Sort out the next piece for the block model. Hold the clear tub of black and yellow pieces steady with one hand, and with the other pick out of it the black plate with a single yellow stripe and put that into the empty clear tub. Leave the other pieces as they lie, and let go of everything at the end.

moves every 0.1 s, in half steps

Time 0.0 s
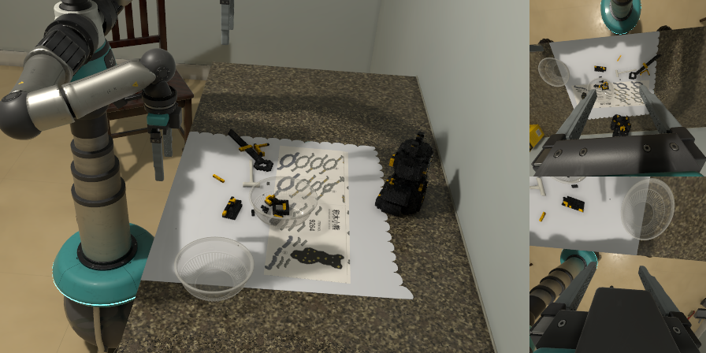C536 R454693513500600500494500400080e393651492 L484647587500600500508500600080e446605639

R500500500500500500460 L500500500500500500460
R511506505500494500460 L504514498497496503460
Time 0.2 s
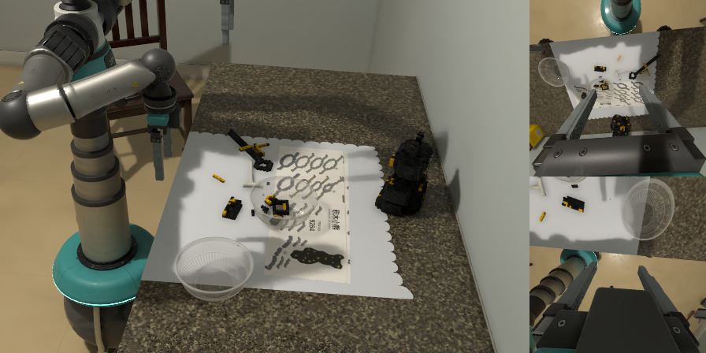C536 R454693513500600500494500400077e393651492 L484647587500600500508500600079e446605639

R529514513500486500460 L508538497492490506460
R547524523500476500463 L517564497486484509460
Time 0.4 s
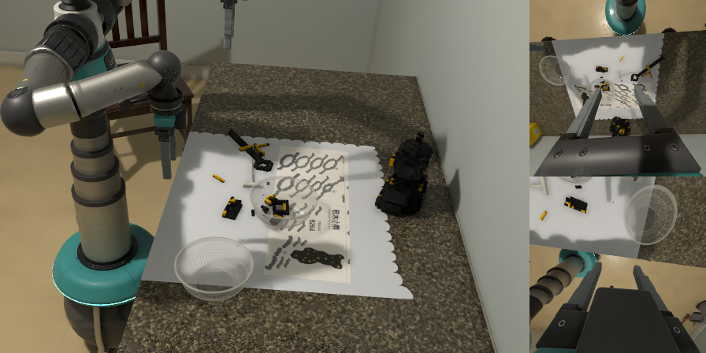C536 R458695515500600500501500400055e395649492 L485653586497600496503504600057e448607641

R560530532501468499500 L523580496481478512467
R568532533501464499500 L524588495478476515500
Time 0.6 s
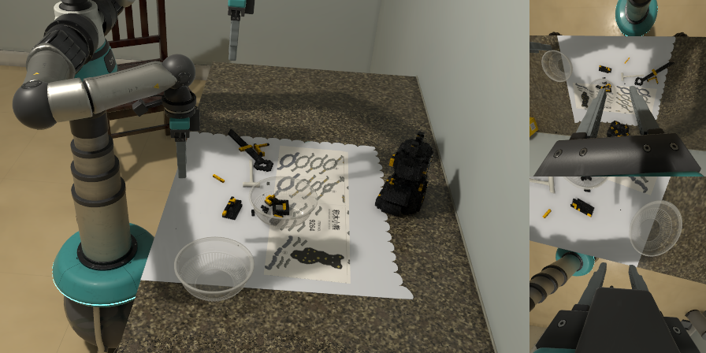C536 R463698518500600500510500401041e401646493 L487660586494599490496510599043e452610646

R569534535501464499500 L524592495478474515500
R570534536501464499500 L525592494478474515500
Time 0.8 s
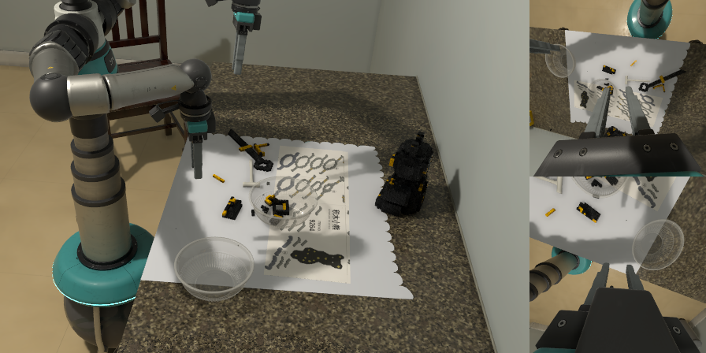C536 R471701521500600501524501403031e408643495 L490670585490598481486517597028e456616651

R569534535501464499500 L524590492478474515500
R569532535501464499500e572484535 L525590494479476513500
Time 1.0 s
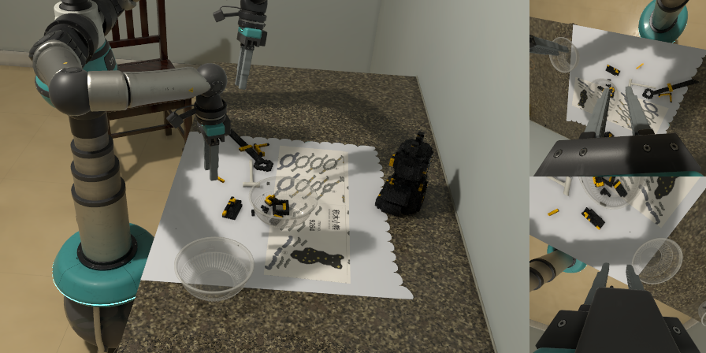C536 R481706526500600501540501408031e417641499 L493682584486594470472526593028e460622655

R569534535500464497500e569488537 L525590494479476513500
R568534533500464497500 L525588494478476515500
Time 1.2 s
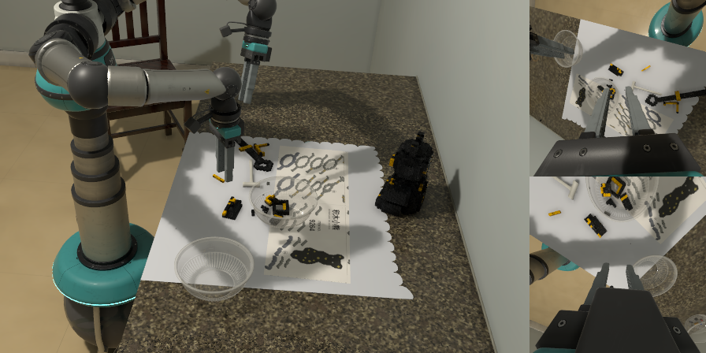C536 R486709529500600501549501413031e424639503 L495690583485592463465530589028e463629658

R569534532501464499500 L525588494478474515500
R570534533501464499500 L525590494479474513500
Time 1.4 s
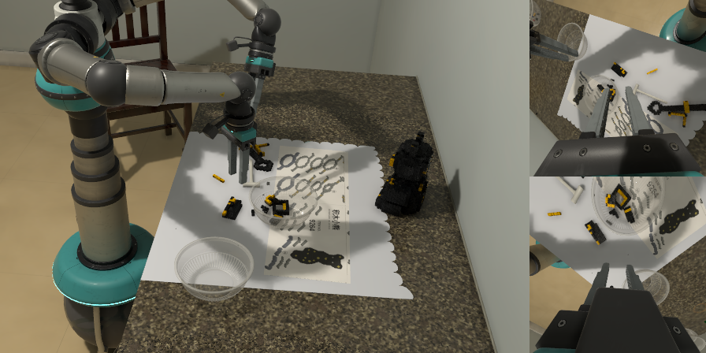C536 R496713533500600501563501423031e432641508 L499702583483586452453536581028e465637661

R569534535500464497500 L527588495479476513500
R568536533500464497500 L525588491479476513500
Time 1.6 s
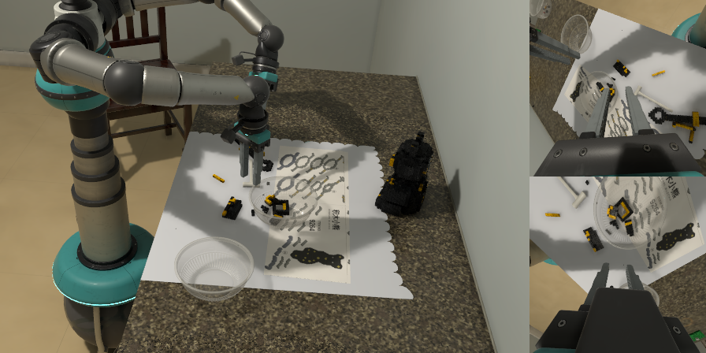C536 R504717537501600501574501432031e439643513 L502712582484581444444539573028e467645663

R566538532501464499500 L522586482479474513500
R557542527501466499500 L518580475481476512500
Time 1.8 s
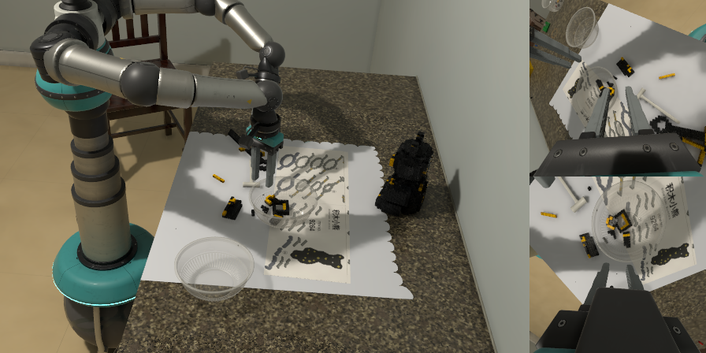C536 R509720540500600502580501440031e445647519 L504719580485577438437540566028e468654664

R546546521500470497500 L510570469482478510500
R530542515500476497500 L505552466485482510500e495568487
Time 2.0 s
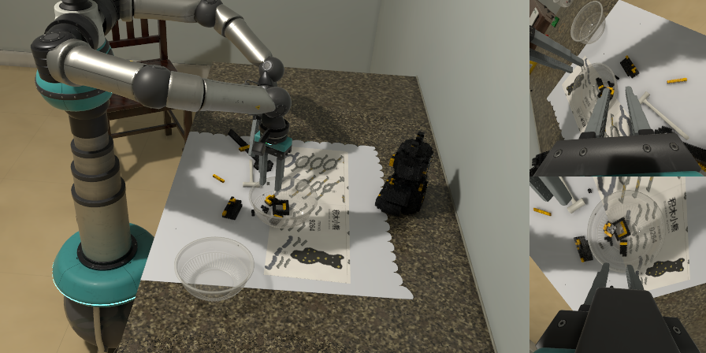C536 R515726543501600502588501452031e450651525 L505728576487571431429542556028e467662663

R517536508500482497500 L500536467487488507500e493554490
R507524504500490500500e507510513 L498522479494492503500e497530492
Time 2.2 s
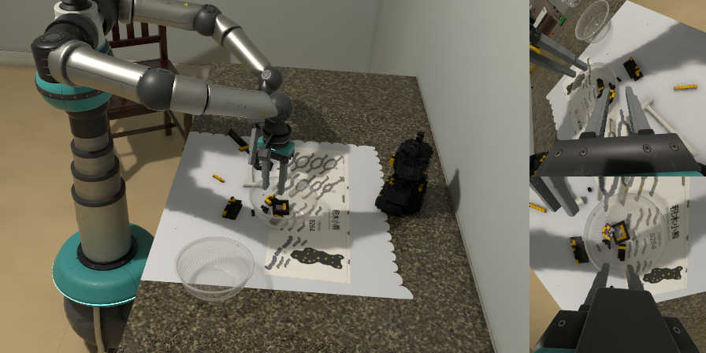C536 R516730544501600502590500457031e452654527 L505732573488568427425542552028e467669662

R501510501500496500500 Le499510499
R501500499
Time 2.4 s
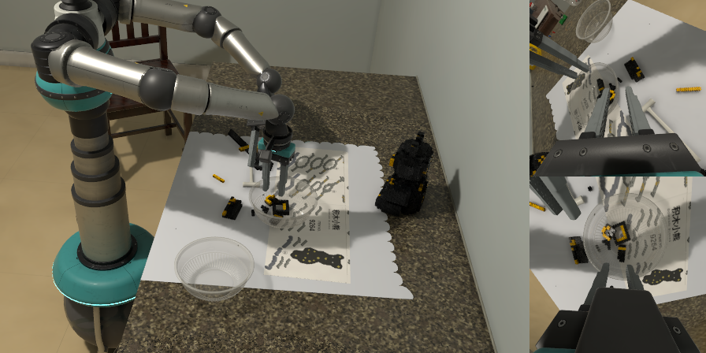C536 R517730544501600502591500458031e452654528 L505732572489568427425542551028e466670661

hold
hold
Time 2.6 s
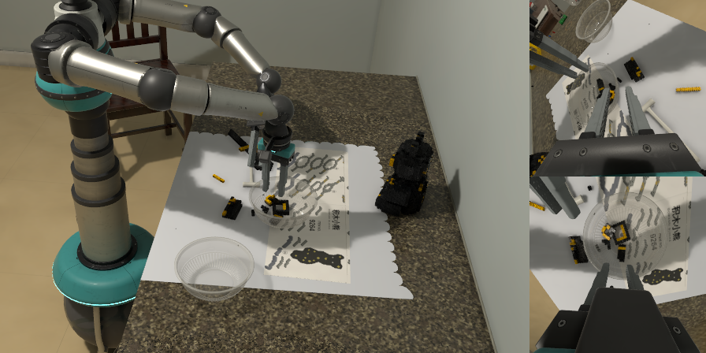C536 R517731543501600502591500458031e452654528 L505732572489568427425542551028e466670662

L502512486
L506532462
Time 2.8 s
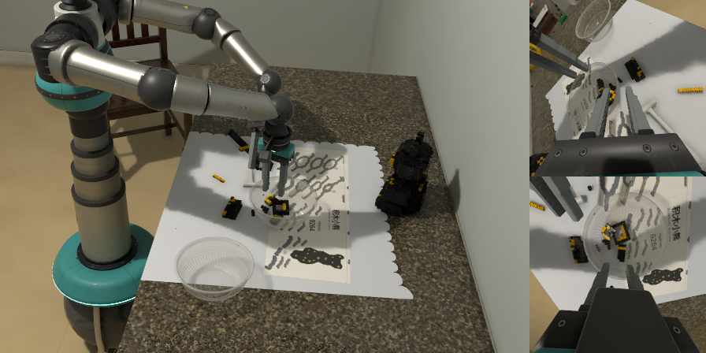C536 R516730543501600502591500458031e452654528 L505734570489568427425542551028e466671660

L504542449
L499540452
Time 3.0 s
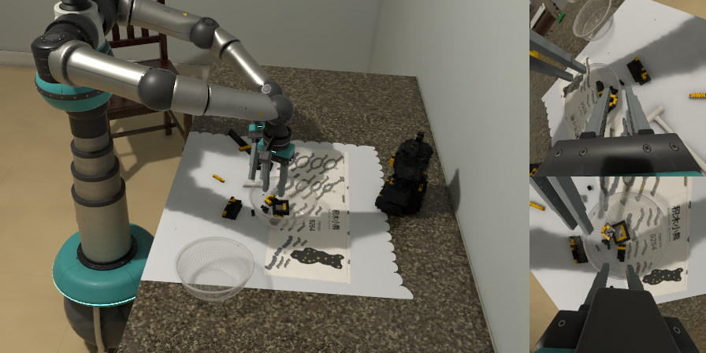C536 R517731543501600502591500458031e452654528 L506738564489568427425542551028e466675653

L493534463
L493528472
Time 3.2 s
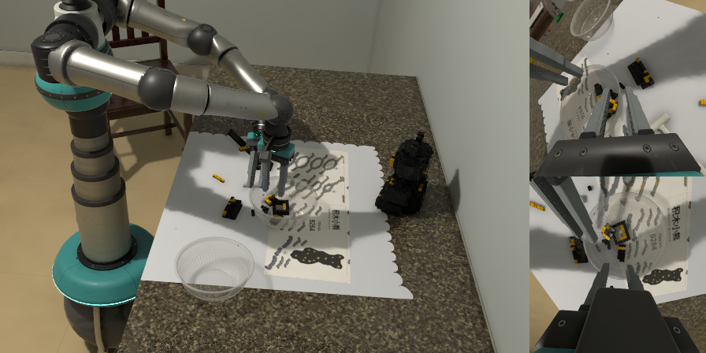C536 R517731543501600502591500458031e452654528 L505742561489568427425542551028e465678647

L498516484500500500500
L500506494
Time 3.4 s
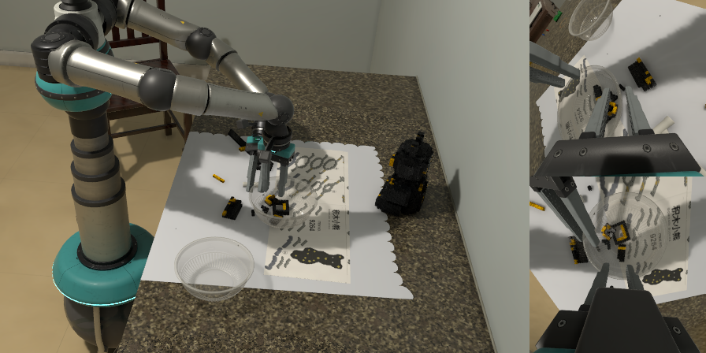C536 R517731543501600502591500458031e452654528 L505743559488568427425542551028e464679645

hold
hold
L500500500500500500497
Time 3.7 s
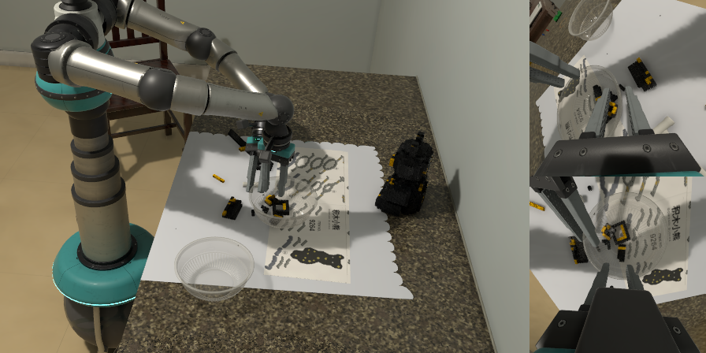C536 R517731543501600502591500458031e452654528 L505743559488568427425542551028e464679644

R501506501 L500500500500500500496
R503512500
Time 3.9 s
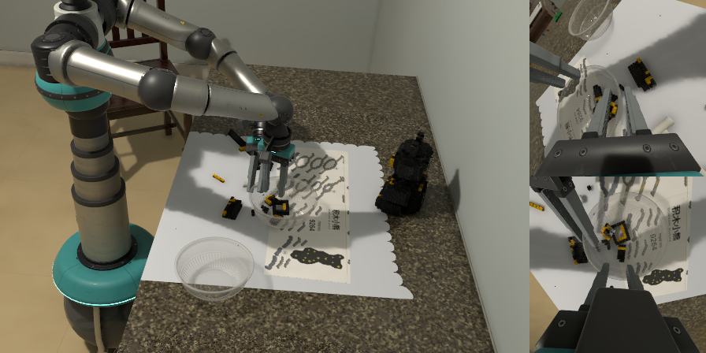C536 R517731543501600502591500458031e452654528 L505743559488568427425542551024e464679644

R506518500 L500500500500500500497
R507520501499500501500
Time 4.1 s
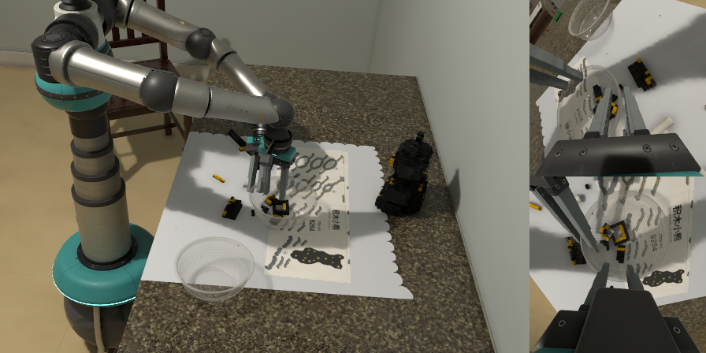C536 R517733543501600502591500458031e453656529 L505743559488568427425542551021e464679644

R507522501 L500500500500500500497
R506522500497502500500
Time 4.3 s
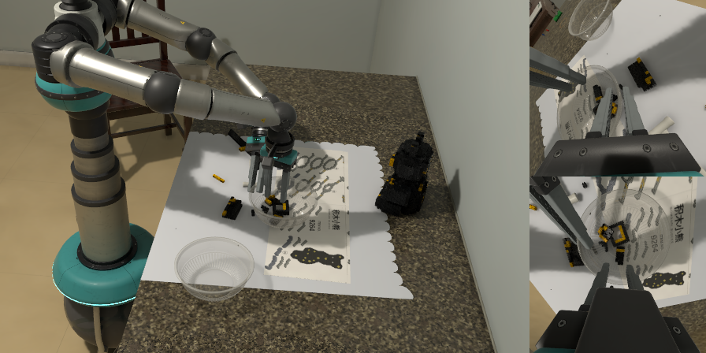C536 R518736544500600502591500458031e454657531 L505743559488568427425542551018e464679644

R506520500 L500500500500500500497
R506518500
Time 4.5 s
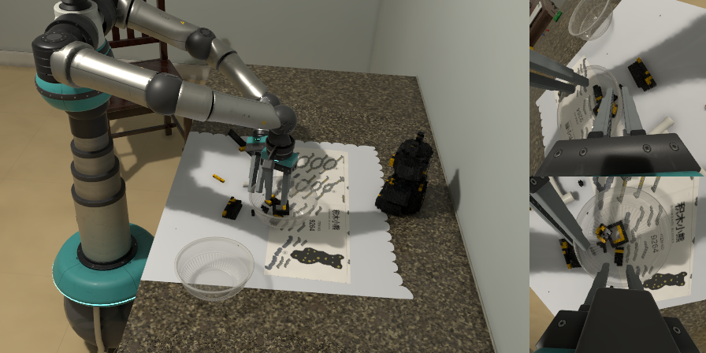C536 R519738544500600501590500457031e454659532 L505743559488568427425542551015e464679644

R506516500 L500500500500500500497
R504512501
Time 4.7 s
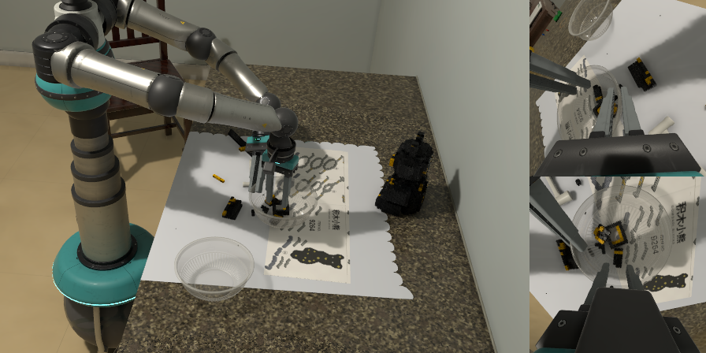C536 R519739543500600501590500457031e455660534 L505743559488568427425542551012e464679644

R503508500 L500500500500500500497
R501506499
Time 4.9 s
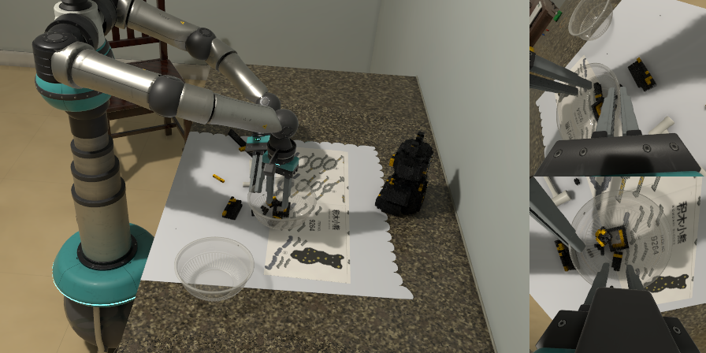C536 R520740544500600501590500457031e455661534 L505743559488568427425542551008e464679644

R501504499 L500500500500500500497
hold
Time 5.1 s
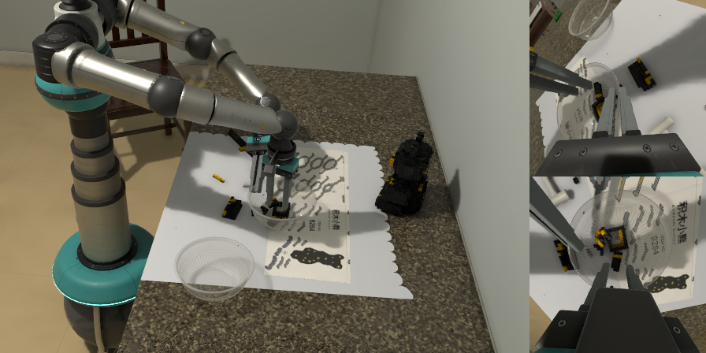C536 R520741543501600501590500457031e455662534 L505743559488568427425542551007e464679644

hold
hold
R496524496499506501500
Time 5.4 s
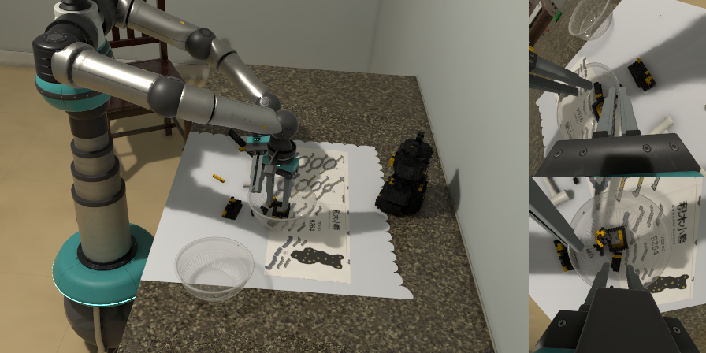C536 R520741543501600501590500457031e455662534 L505743559488568427425542551007e464679644

R491548492499512501500
R493552493499512501500
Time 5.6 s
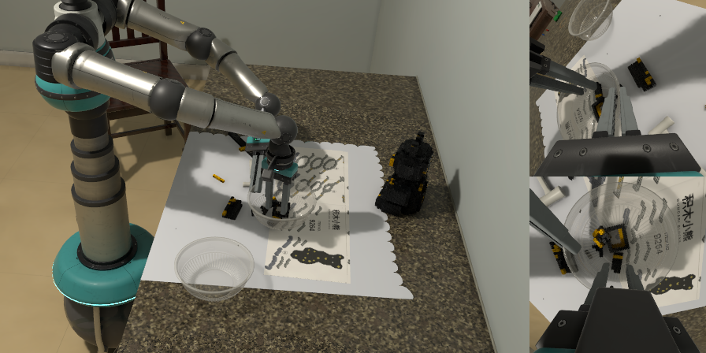C536 R519746543500600500588500453031e455665535 L505743559488568427425542551007e464679644

R497540494500510500500
R499528499500508500500
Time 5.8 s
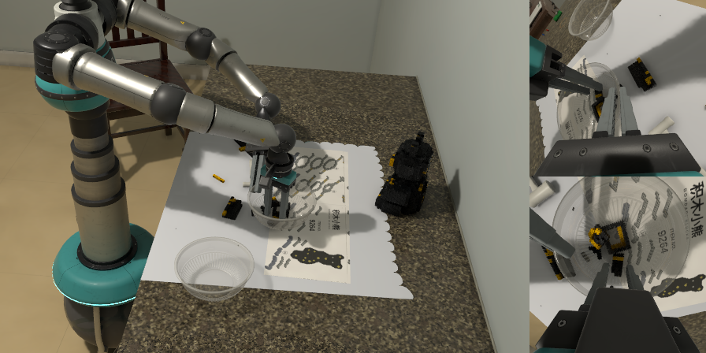C536 R518750542500600500587500450031e455668537 L505743559488568427425542551007e464679644

R499518499
R500508500
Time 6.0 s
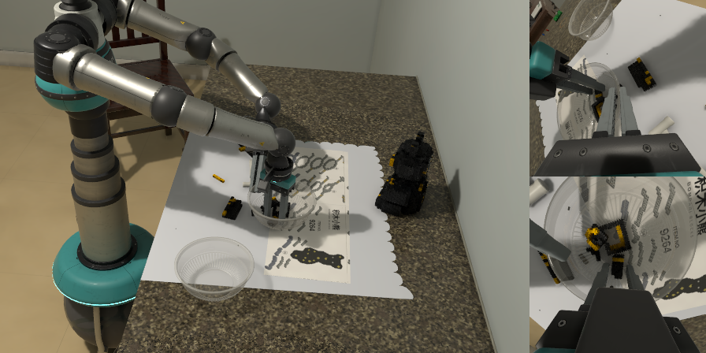C536 R518752542500600500586500448031e455669537 L505743559488568427425542551007e464679644

hold
hold
R500500500500500500495
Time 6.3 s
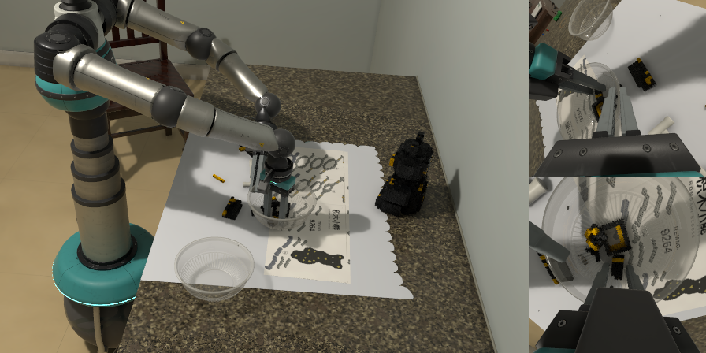C536 R518753542500600500586500448031e455670538 L505743559488568427425542551007e464679644

hold
hold
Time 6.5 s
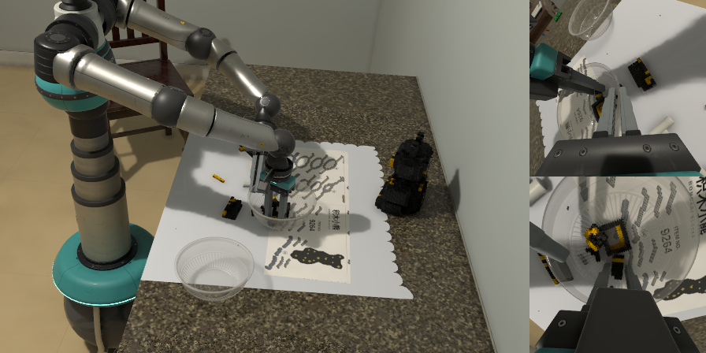C536 R518753542500600500586500448026e455670538 L505743559488568427425542551007e464679644

R500500500500500500495
hold
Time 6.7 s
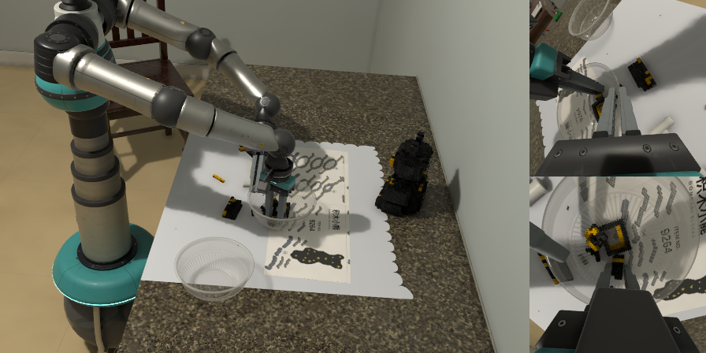C536 R518753542500600500586500448021e455670538 L505743559488568427425542551007e464679644

R500500500500500500495
hold
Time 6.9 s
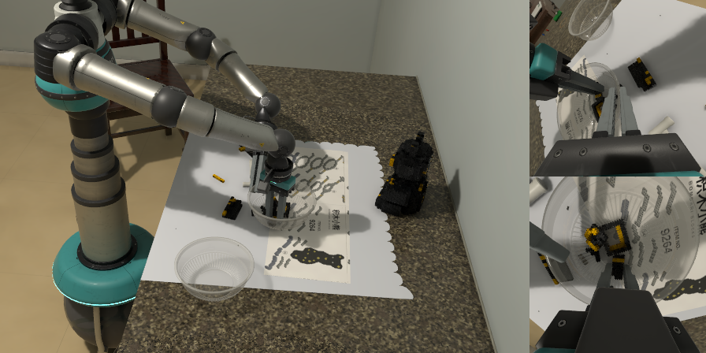C536 R518753542500600500586500448020e455670538 L505743559488568427425542551007e464679644

hold
hold
R500500500500500500495
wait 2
R499472499
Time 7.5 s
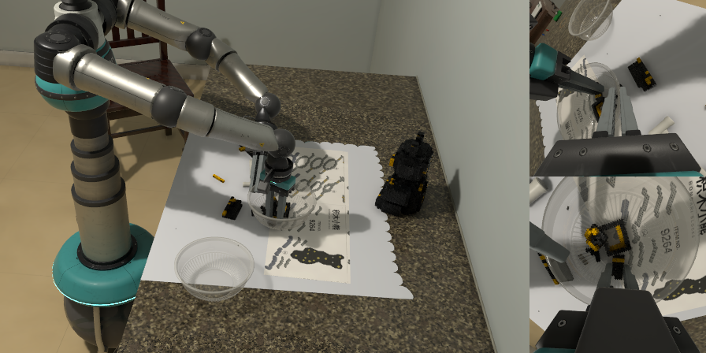C536 R518753542500600500586500448020e455670538 L505743559488568427425542551007e464679644

R498444496e496452475
R497418492
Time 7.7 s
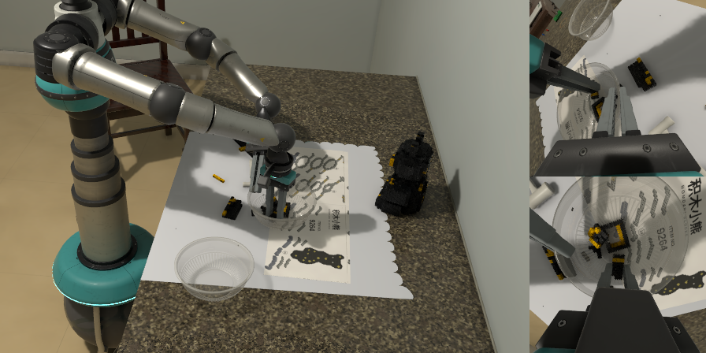C536 R518747541500600500586500448020e455665535 L505743559488568427425542551007e464679644

R493406487
R478414468501500499500
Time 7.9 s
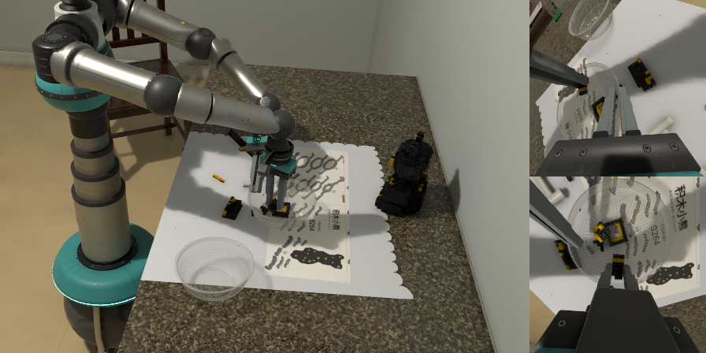C536 R517737540500600500586500448020e453658531 L505743559488568427425542551007e464679645

R462436447506500497500
R450466428508500497500
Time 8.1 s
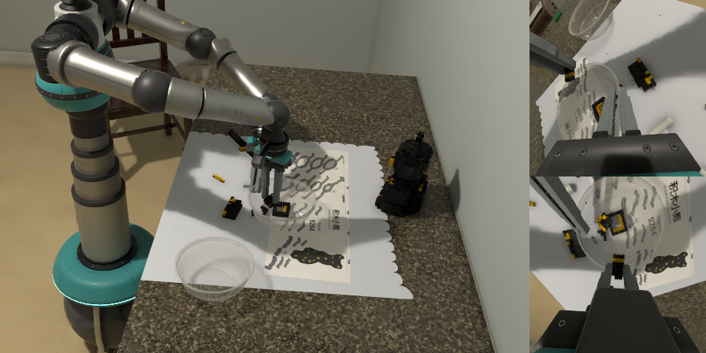C536 R513730535501600501586500448020e448653522 L505743559488568427425542551007e464679644

R444490420507500496500e437486424
R442504418506500497500e431494433
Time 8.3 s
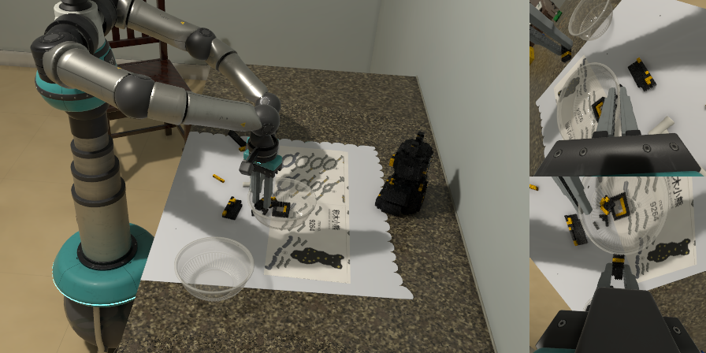C536 R507728526503600504586500448020e441651514 L505743559488568427425542551007e464679645

R441506417506500497500e430500440
R441508417507500496500e430506446
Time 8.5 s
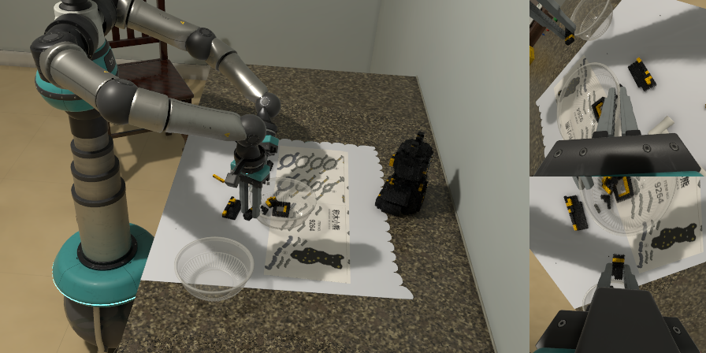C536 R502729519504600506585500448020e433651507 L505743559489568427425542551007e464679644

R441508417507500496500e432510453
R442506415506500497500e437508462
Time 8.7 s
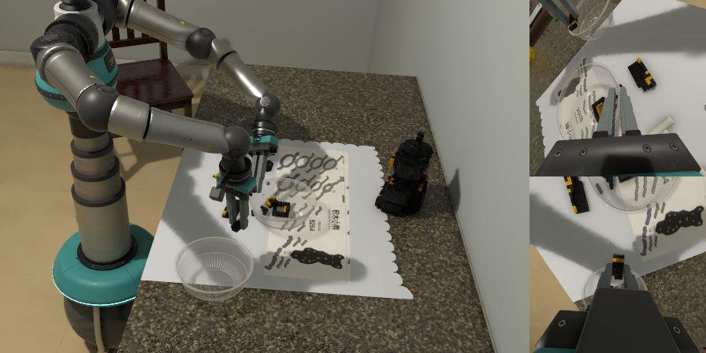C536 R496730510506599509585500448020e425652501 L505743559488568427425542551007e464679644

R442506418506500497500
R447506425506500497500
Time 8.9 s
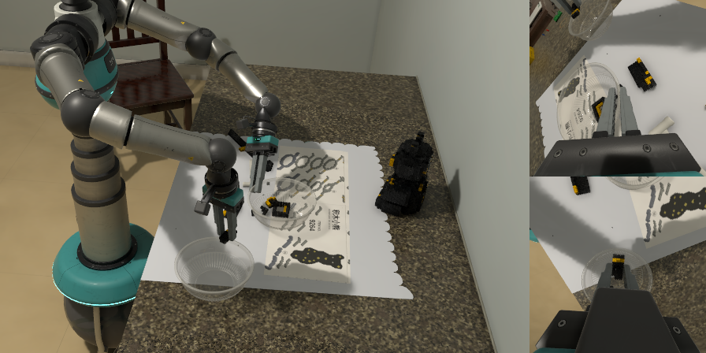C536 R488731499507599512586500448020e418653498 L505743559488568427425542551007e464679645

R454506435504500498500
R466504449504500498500
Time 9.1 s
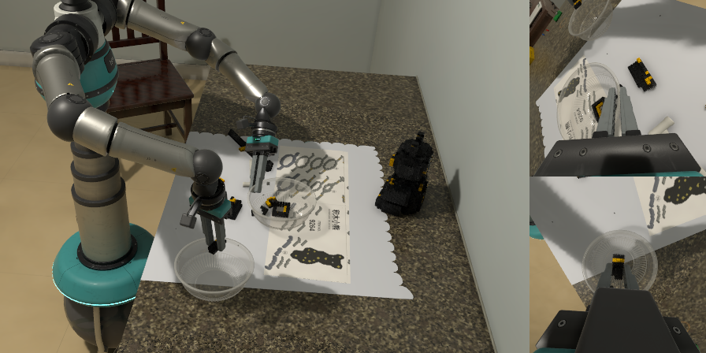C536 R483731492508599514586500448020e414654496 L505743559488568427425542551007e464679645

R475502463
R485502481
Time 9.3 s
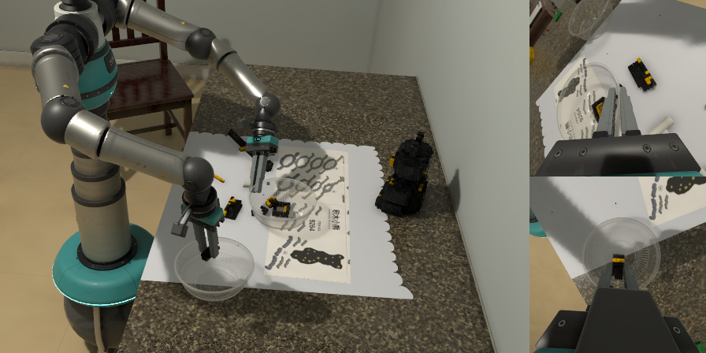C536 R480732487509598515586500448020e411655495 L505743559488568427425542551007e464679645

hold
hold
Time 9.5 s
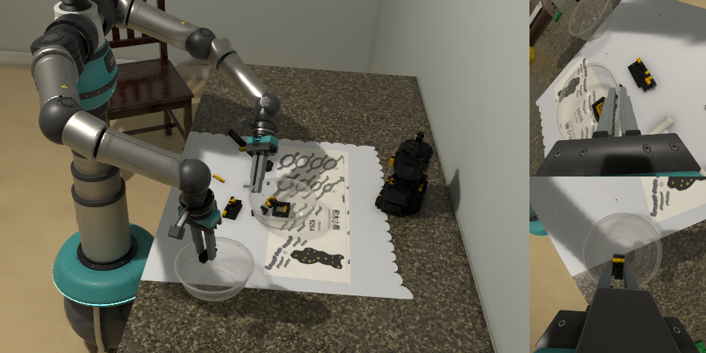C536 R479732487509599515586500448020e411655495 L505743559488568427425542551007e464679645

hold
hold
R503514503
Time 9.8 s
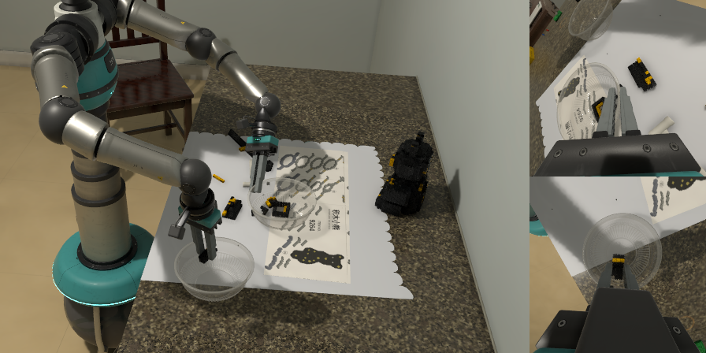C536 R479732487509599515586500448020e411655495 L505743559488568427425542551007e464679645

R507532504
R507548504
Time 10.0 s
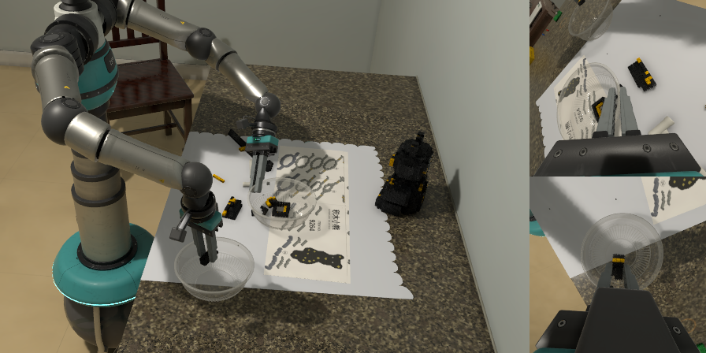C536 R480735487509599515586500448020e412656495 L505743559488568427425542551007e464679645

R509558505
R510562507
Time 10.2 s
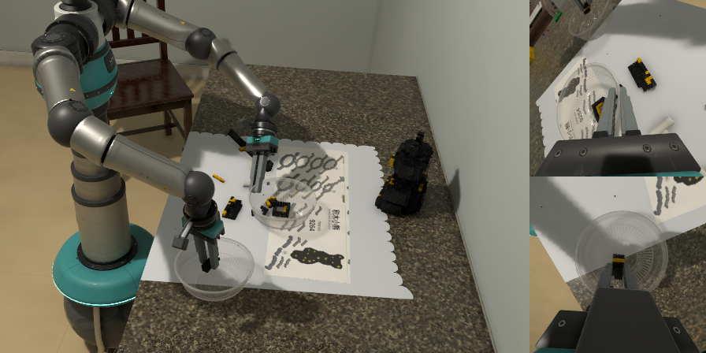C536 R481741488508599515586500448020e415658496 L505743559489568427425542551007e464679645

R510560507
R509550505e524518512
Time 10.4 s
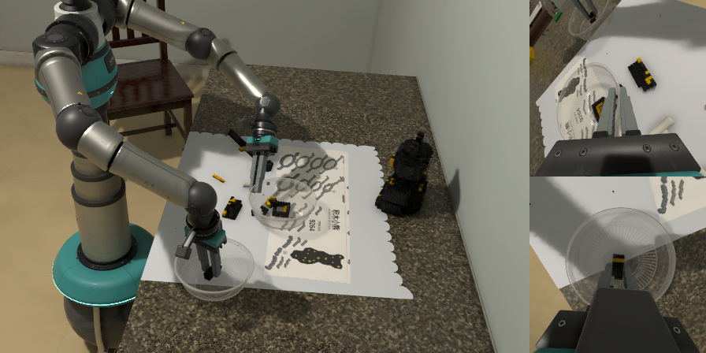C536 R482748488508599515586500448020e418661498 L505743559489568427425542551007e464679645

R506540503e520514511
R504526501e514508508
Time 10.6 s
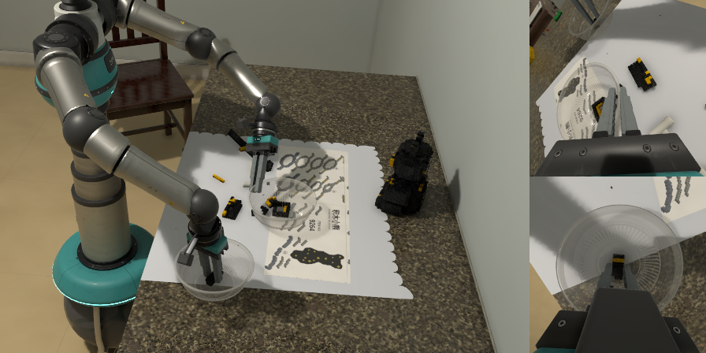C536 R483752489509599515586500448020e420663499 L505743559489568427425542551007e464679645

R501516501
R501506501
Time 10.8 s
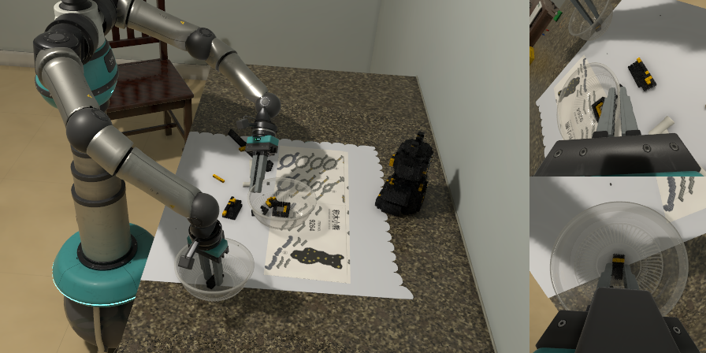C536 R483754489509599514586500448020e421663500 L505743559489568427425542551007e464679644

R500502500
hold
hold
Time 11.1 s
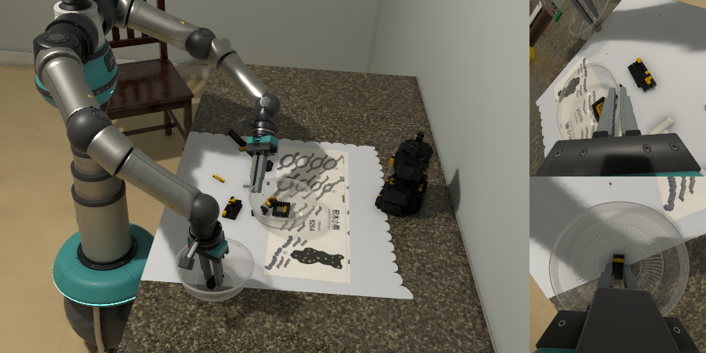C536 R483754489509599514586500448020e421663500 L505743559489568427425542551007e464679644

R500500500501500499514 L500500500500500500523
hold
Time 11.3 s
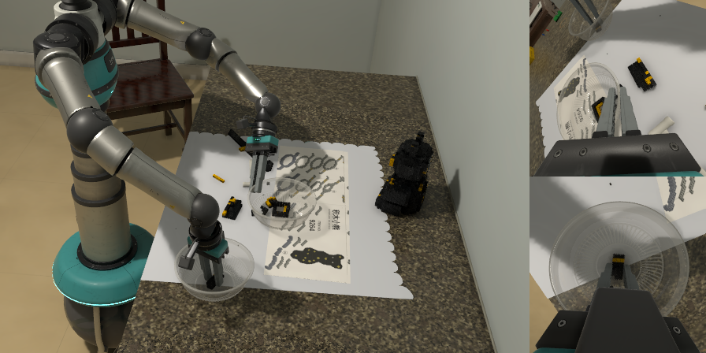C536 R483754489509598515586500448024e421663500 L505743559488568427425542551012e464679644

hold
hold
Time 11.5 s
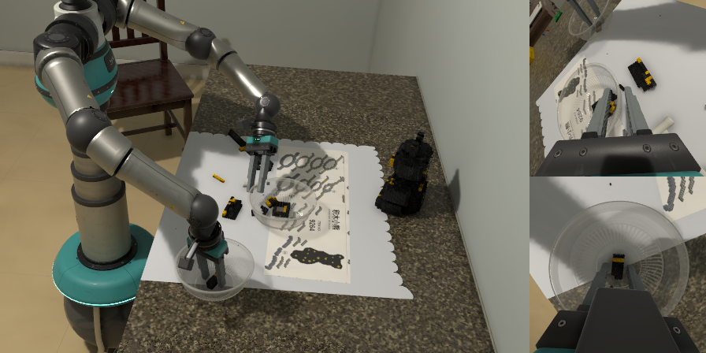C536 R483754489509598515586500448034e421663499 L505743559488568427425542551029e464679644

hold
hold
hold
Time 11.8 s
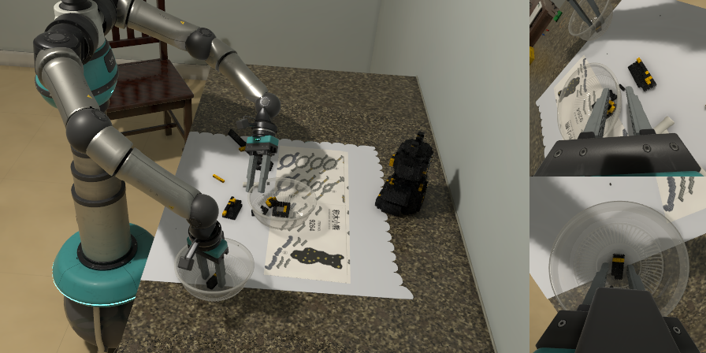C536 R483754489509598515586500448034e421663499 L505743559488568427425542551030e464679644

R498476496500500500540 L503486514500500500540
R496450493500500500540 L505470530500500500540
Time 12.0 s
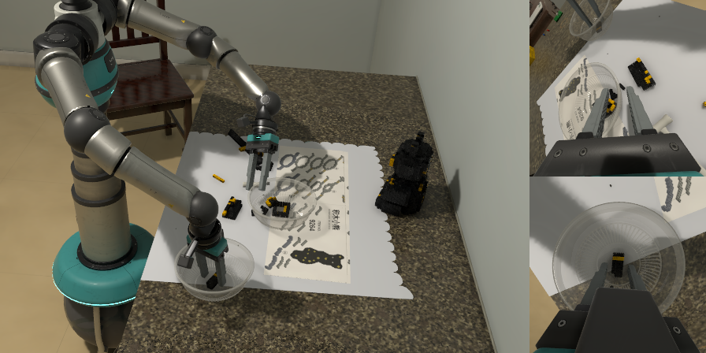C536 R483751488509598515586500448042e420663499 L505741561489568427425542551037e464679646

R495428490500500500540 L507454542500500500540e514462555
R493416487499500501534 L507444545500500500538e513454559
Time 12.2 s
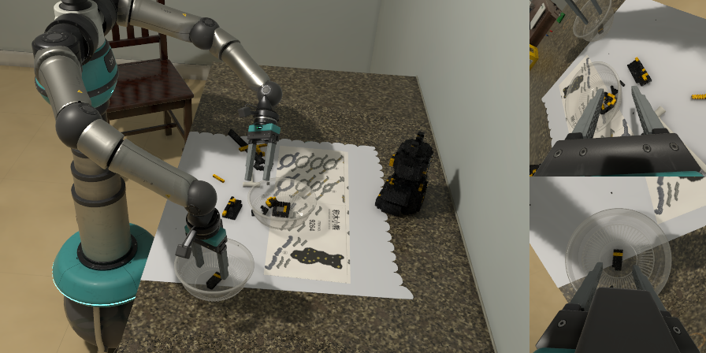C536 R482743487509598515586500448060e417659497 L506736566489568427425542551055e466675652

R492410485 L507434539e509454555
R491410486 L504430531e506456544
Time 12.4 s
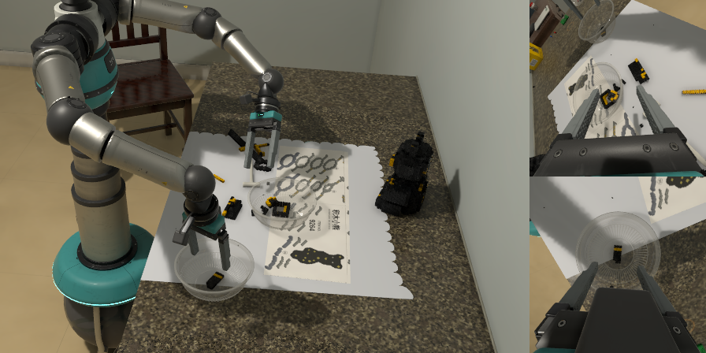C536 R481732486509599514585500448078e414656496 L506728570489568427425542551073e467670658

R494424489 L503438520e504460528
R495444490 L502452510e503468514
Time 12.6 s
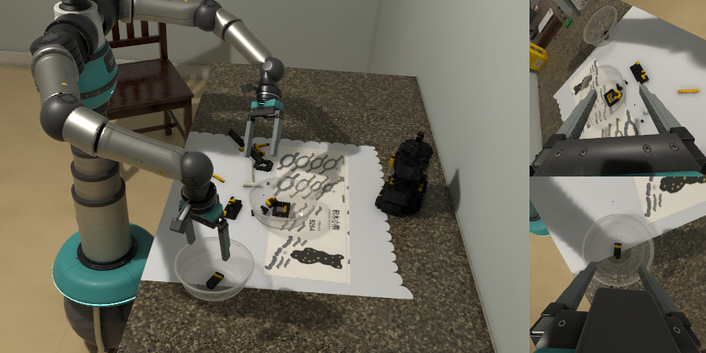C536 R480725485509599515586500448080e411654495 L507722572489568427425542551080e467665661

R497470494 L502474504
L501490501
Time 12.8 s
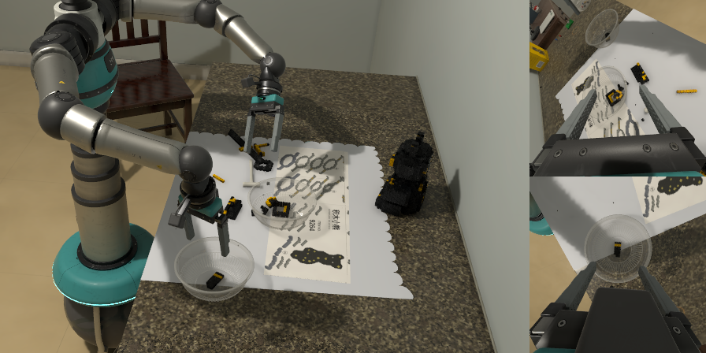C536 R480722484509599515586500448080e411652495 L507720573489568427425542551080e467663662

hold
hold
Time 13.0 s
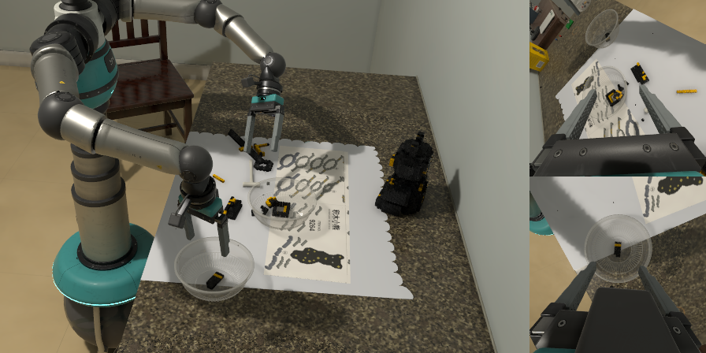C536 R480722484509599515586500448080e411652495 L507720572489568427425542551080e467663662

hold
hold
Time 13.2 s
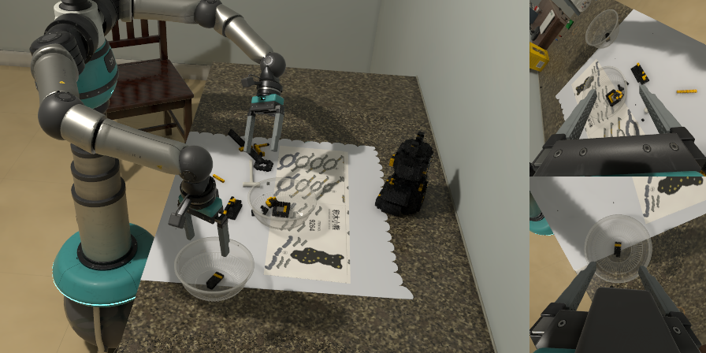C536 R480722484509599515586500448080e411653495 L507720572489568427425542551080e467663662

hold
hold
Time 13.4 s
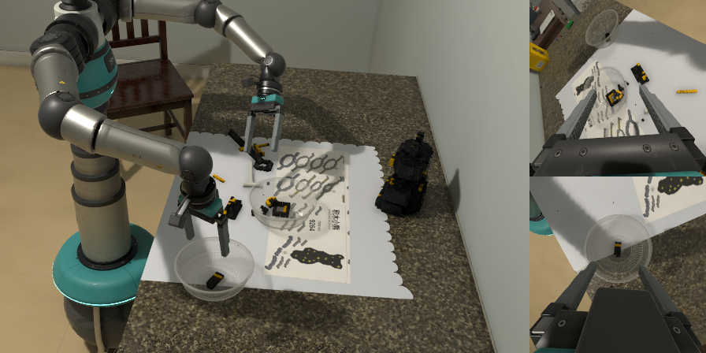C536 R480722484509599515586500448080e411653495 L507720572489568427425542551080e467663662

hold
hold
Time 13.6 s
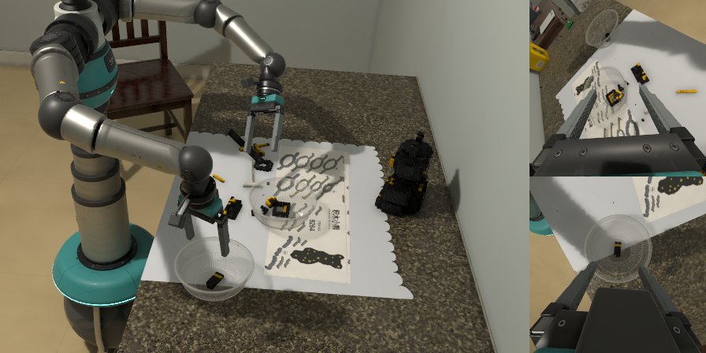C536 R480722484509599515586500448080e411653495 L507720572489568427425542551080e467663662

done
